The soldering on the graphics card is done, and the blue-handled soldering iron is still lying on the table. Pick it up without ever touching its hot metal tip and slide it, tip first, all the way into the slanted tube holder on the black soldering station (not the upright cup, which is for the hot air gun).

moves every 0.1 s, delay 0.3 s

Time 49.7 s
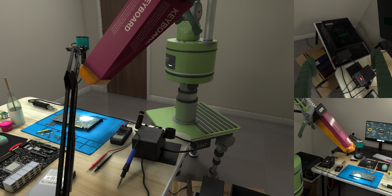C522 R546515489526570434433464435140e567392601

hold
R500502500
R500508500e500508500
R500517500e500517500
R500523500e499521499
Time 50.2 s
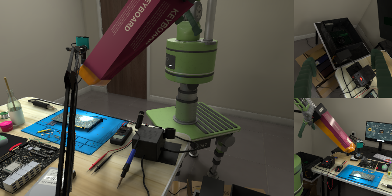C522 R546515489526570434433464435140e567392601

R500525500e498521497
R500524500e498521498
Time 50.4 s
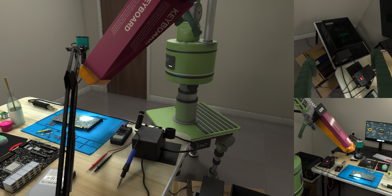C522 R546518489526570434433464435140e566393601

R500521500e500521500
R500519500e501520501
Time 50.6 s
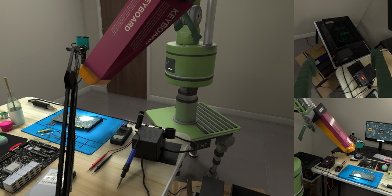C522 R546522489526570434433464435140e566397600

R500519500e501520501
R500520500e501520501
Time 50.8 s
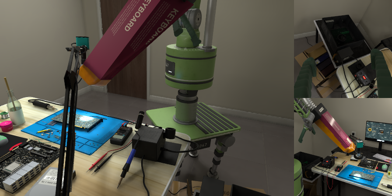C522 R546529489526570434433464435140e565402600

R500516500e503520504
R500509500e504515505
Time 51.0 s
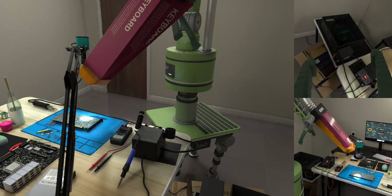C522 R546532489526570434433464435140e566407600

hold
hold
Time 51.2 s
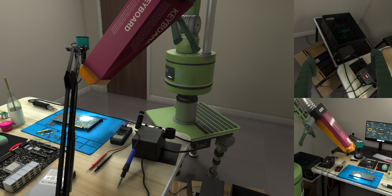C522 R546538489526570434433464435140e566411600

R500500500
hold
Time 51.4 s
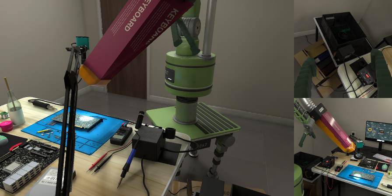C522 R546539489526570434433464435140e567415601

R500500500500500500495
R497504496501501501500
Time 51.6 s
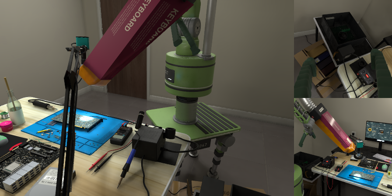C522 R546539489526570434433464435140e567415601

R493509489502503503484
R489516481504505505500
R485523474505507506471
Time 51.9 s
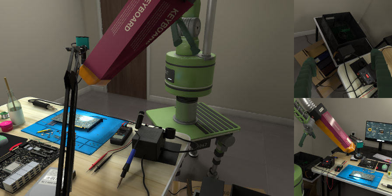C522 R546539489526570434433464435140e567415601

R482527469506509508500
R480530466506511510467
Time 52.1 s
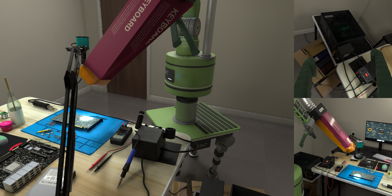C522 R545540487524572435432464436140e565415599

R480529464505512512500
R479527463505512512472
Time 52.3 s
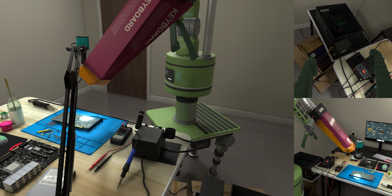C522 R542545481517575437431464438131e562415593

R479525462504513512500
R479522461502514512478
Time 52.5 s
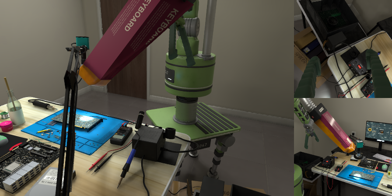C522 R537552473507579440429462441113e559416584

R479518462500514511500
R478516462498514511485
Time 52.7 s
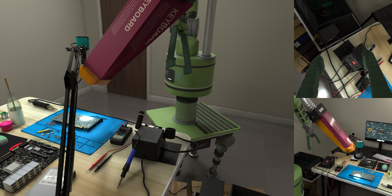C522 R534557467497582442428459445100e557419573

R479517464497515510500
R480517466497515510482
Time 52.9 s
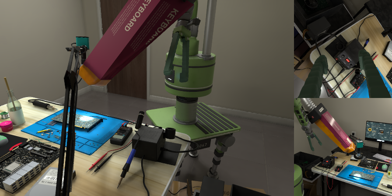C522 R528565457482583447426453452077e557422562

R481517468496515510500
R481518469495515509489
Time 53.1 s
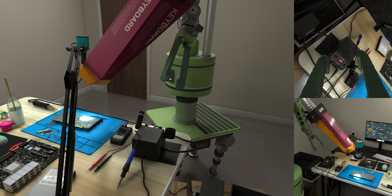C522 R523569449470580449425447460069e558427551

R482519469495515509500
R482519468494515509500
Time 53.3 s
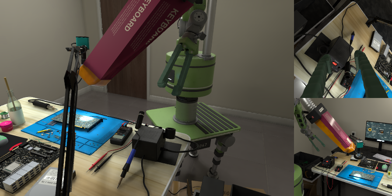C522 R519573441459577452425441469057e559433541

R482520466493514508500
R482521462493514507500
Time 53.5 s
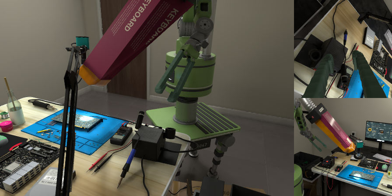C522 R515578434449573455426436480047e561441531

R480523460494512506500
R479525461496510504500
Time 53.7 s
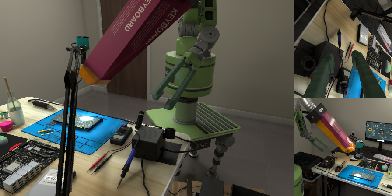C522 R511582427439568459429430490046e563450521

R476528465499507501500
R474532469502503499500
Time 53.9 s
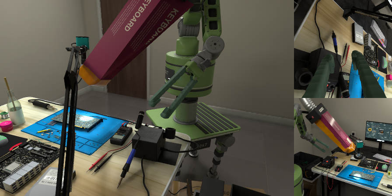C522 R507586419432563464432427501046e565461513

R474534477504500497500
R477533484506498496500
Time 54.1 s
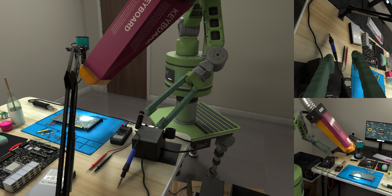C522 R503592411427560468434425509046e564474505

R482527490506497496500
R488520494504497497500
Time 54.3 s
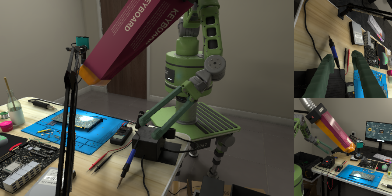C522 R498599404426562473434425509046e561486500

R493511497502497498500
hold
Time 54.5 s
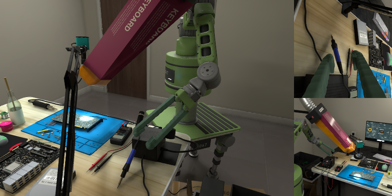C522 R493607400428566476432427505046e558495498

R499501500
hold
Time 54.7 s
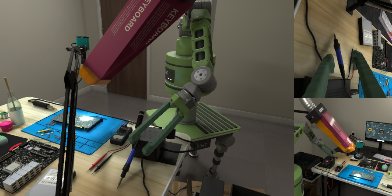C522 R490611399430568478430429501046e555500497

hold
R498502497500500499500
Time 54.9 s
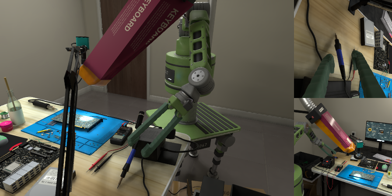C522 R490612399431569477429429499046e555501497

R495505492500499498500
R492512493501498498500
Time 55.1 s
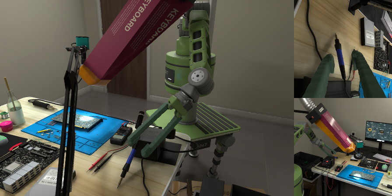C522 R489613399431569477429429499046e554500497

R490519496503496497493
R490520499503496497500
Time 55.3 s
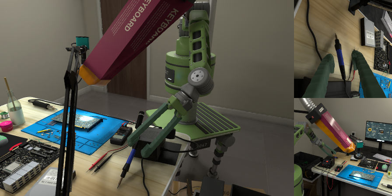C522 R489613398432569477429430499046e554501497

R489519503503498498488
R490515503
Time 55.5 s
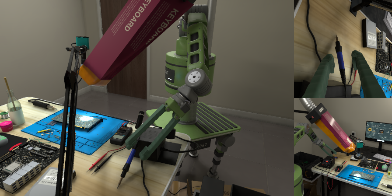C522 R487615397433571477428431498046e553504497

R492511501501499500500
R495506499
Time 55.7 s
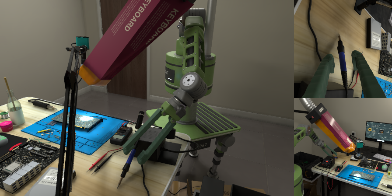C522 R486619396435573477426432494046e550508496

hold
hold
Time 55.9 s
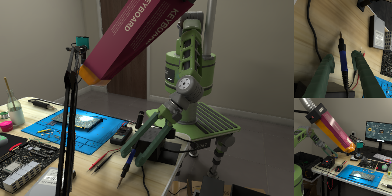C522 R483624397436574478426434492043e549511496

R500499500499500500466
hold
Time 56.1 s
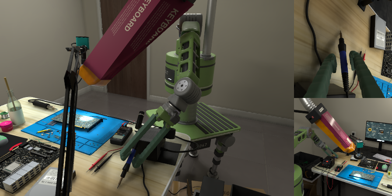C522 R482625397436574478426433491034e548513496

R499500500500500500500
hold
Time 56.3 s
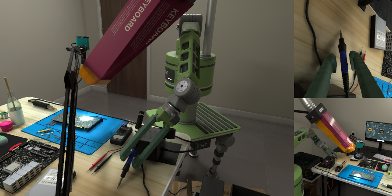C522 R481625397436574478426433491034e548513496

hold
hold
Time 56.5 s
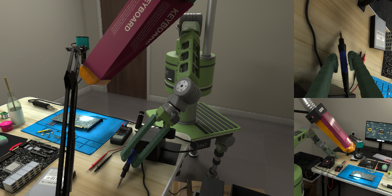C522 R481625397436574477426433492022e548512496

hold
hold
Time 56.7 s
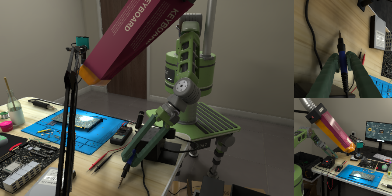C522 R481625397436574477426433492015e548513496

hold
hold
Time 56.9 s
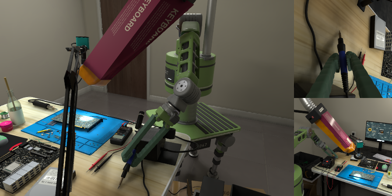C522 R481625397436574477426433492015e548513496

R497497501501498502500
R493493501503496505500
R488488501504493509500
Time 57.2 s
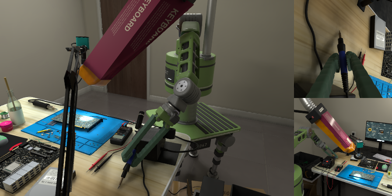C522 R481625397436574477426433492015e548513496

R486486501505491511500
R486483504505491513500
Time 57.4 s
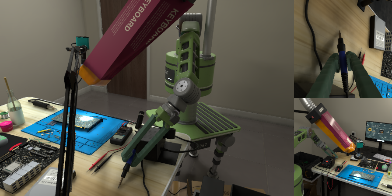C522 R481625397436573477427433490015e548512496

R486480508505492514500
R487479517504494516500
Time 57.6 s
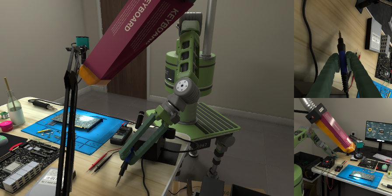C522 R479623397434571477430430486015e548511497

R487477528502497516500
R492477538498501514500
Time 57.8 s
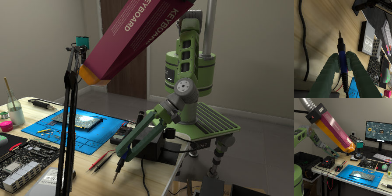C522 R475619398428564473440423477015e548508497

R496477545496504511500
R499478549495506506500
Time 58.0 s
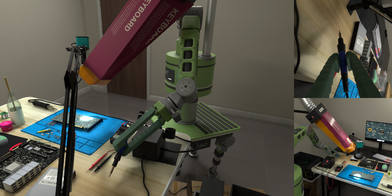C522 R472614402423556471451418472015e548504497

R502480550496507501500
R505481550498507497500
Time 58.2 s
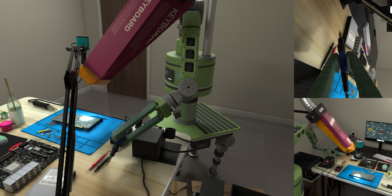C522 R470609410418547469460413473015e549497498

R508482550499507495500
R510484551499508492500
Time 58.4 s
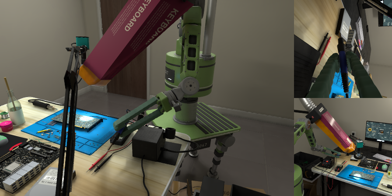C522 R470604420414542470464410478015e549490500

R512484550499508490500
R514485549498508488500
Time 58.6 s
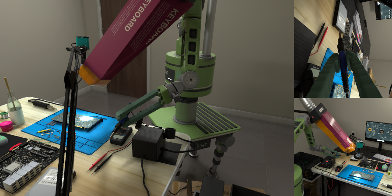C522 R471601429414542471462410481015e550481503

R516486550497509487500
R519487549498508486500
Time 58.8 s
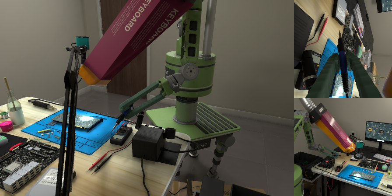C522 R473596443416547474455412484015e550471508

R522488546499506484500
R526491540500502483500
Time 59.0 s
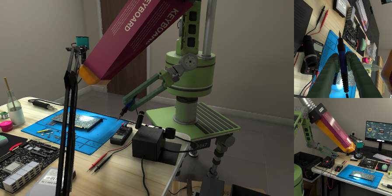C522 R476593453419554477447416488015e551461514

R530494534501498482500
R530497525502495484500
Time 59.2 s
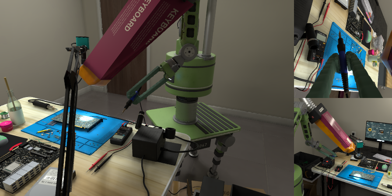C522 R481590464424561479439421493015e551451521

R526499515502494487500
R516504502501496491500
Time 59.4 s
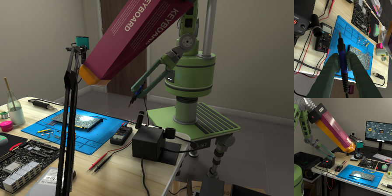C522 R486587474431570480430429495015e551442531

R506507493501498495500
R501506492
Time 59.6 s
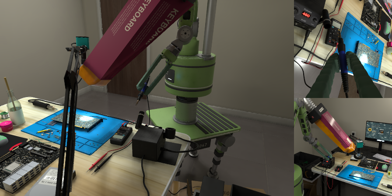C522 R493586480441578478422438491015e551435539

R500502497500499499500
hold
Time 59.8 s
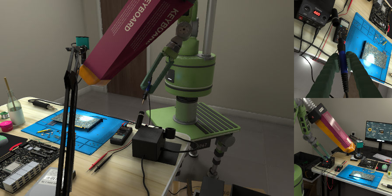C522 R497587481447581476418443488015e551433542

hold
hold
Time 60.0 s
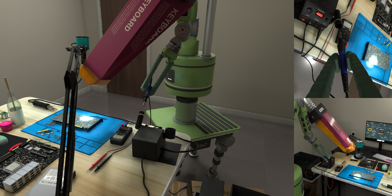C522 R497588479449583477418445487015e550434541

hold
hold
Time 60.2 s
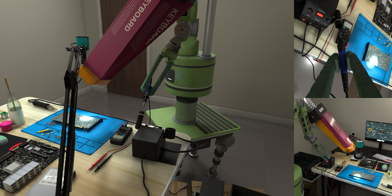C522 R497588479449583476417445486015e550434541

hold
hold
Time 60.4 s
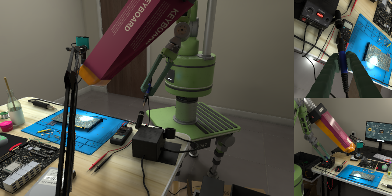C522 R497588479449583476417445486015e550434541

hold
hold
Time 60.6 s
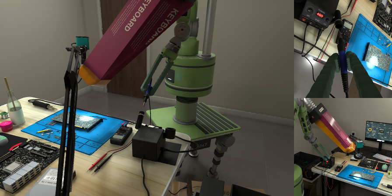C522 R497588479449583476417445486015e550434541

hold
R499503494
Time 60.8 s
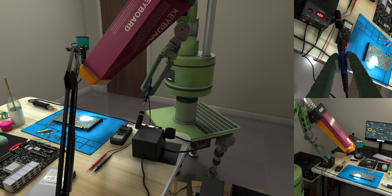C522 R497588479449583476417445486015e550434541

R498507488
R497510485
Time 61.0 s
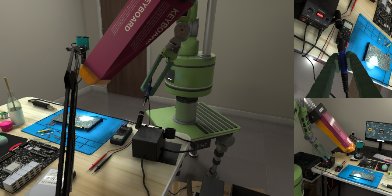C522 R497588479449583476417445486015e550434541

R496510486
R496509486
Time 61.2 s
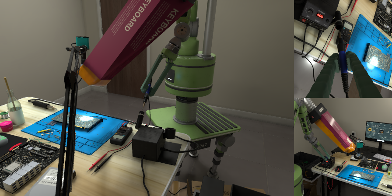C522 R497589477449583476417445486015e550434541

R496508485
R497507488
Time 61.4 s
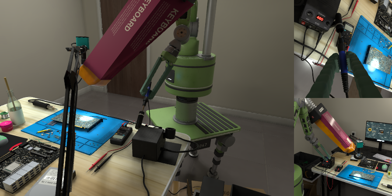C522 R496591475449583477417445486015e549437537

R498505491
R498504493
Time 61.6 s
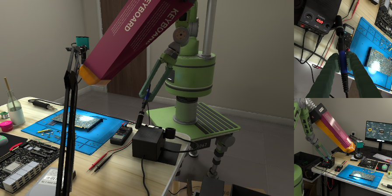C522 R495594471449583477417445486015e549439535

R498504494
R499503496
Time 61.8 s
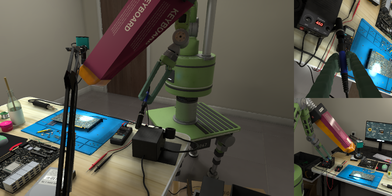C522 R494596469449583477417445486015e548441532

hold
hold
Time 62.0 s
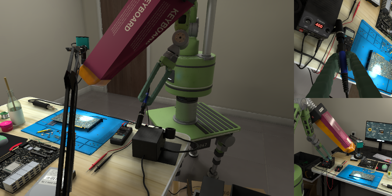C522 R494596467449583476417445486015e548442531

hold
hold
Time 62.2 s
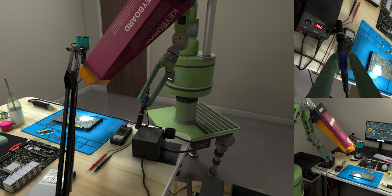C522 R494597466449583476417445486015e547443530

R499501498
R499503495
R498505493
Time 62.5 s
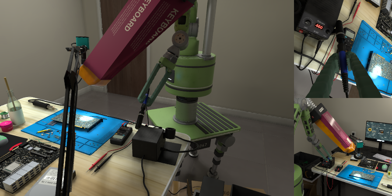C522 R494597466449583476417445486015e547443530

R498505494
R498504495
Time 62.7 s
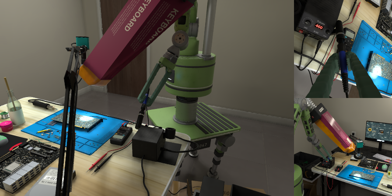C522 R494597466449583476417445486015e547443530

R499503495
R499502497
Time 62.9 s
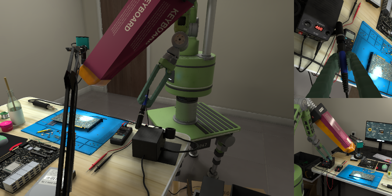C522 R493598464449583476417445486015e547445529

R500501498
hold
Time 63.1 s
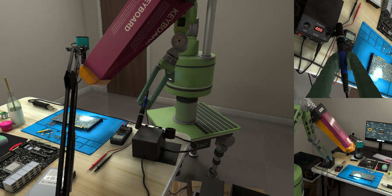C522 R493599463449583476417445486015e547446528

hold
R500502498500499499531
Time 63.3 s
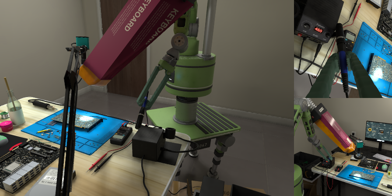C522 R493599463449583476417445486015e547446527

hold
hold
hold
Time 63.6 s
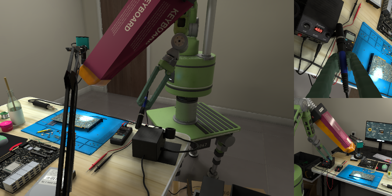C522 R493599463449583476417445486015e547446527

R499501498500500500500
hold
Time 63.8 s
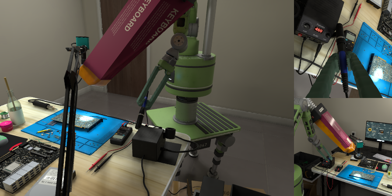C522 R493599463450583476417446486015e546446527

R500500501
hold
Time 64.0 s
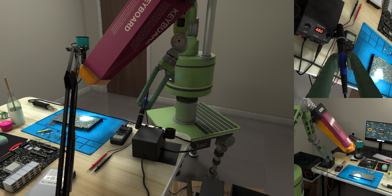C522 R493600463450583476417446486018e546446527

hold
hold
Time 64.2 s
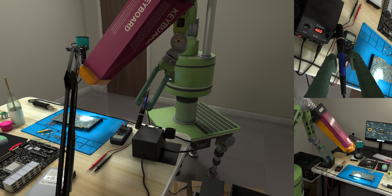C522 R493600462450583476417446486037e546446527

R503495500
R508488501
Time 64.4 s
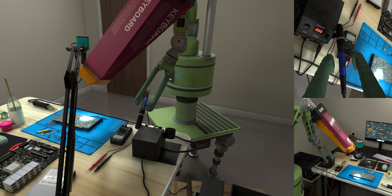C522 R493600462450583476417446486046e546446527

R514479501
R518472501
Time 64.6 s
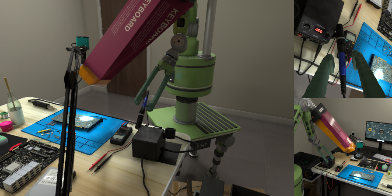C522 R493600462450583476417446486046e546446527

R521467500
R523465500
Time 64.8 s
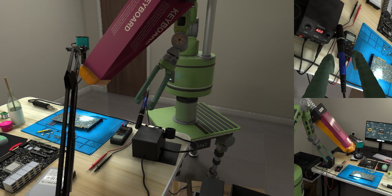C522 R494597463450583476417446486046e547444529

R521469499
R517477499
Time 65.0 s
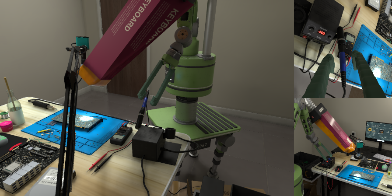C522 R498591463450583476417446486046e551440533

R510486499
R504494500
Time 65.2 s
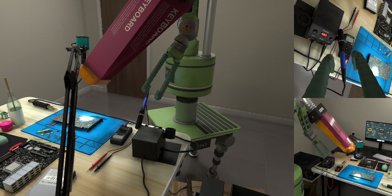C522 R502585463450583475417446486046e555436538

R500499500
hold
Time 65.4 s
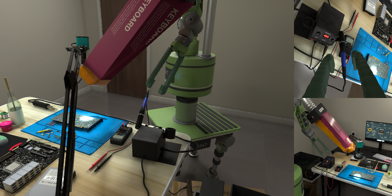C522 R507578463450583476417446486046e557433542

hold
hold
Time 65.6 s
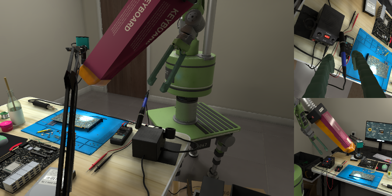C522 R508576463450583476417446486046e558432543

hold
hold
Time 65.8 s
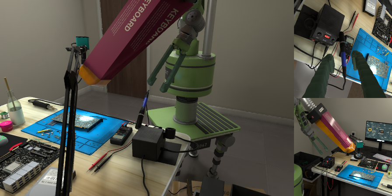C522 R508576462450583476417446486046e558432543

hold
hold
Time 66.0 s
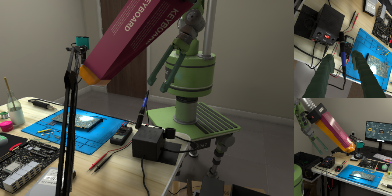C522 R508576463450583476417446486046e558432543

hold
hold
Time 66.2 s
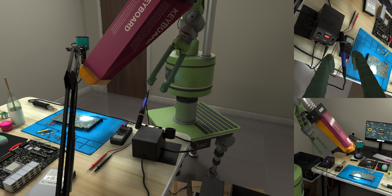C522 R508576463450583476417446486046e558432543

hold
hold
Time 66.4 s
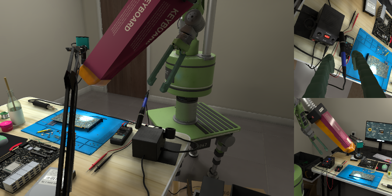C522 R508576462450583476417446486046e558432543

done
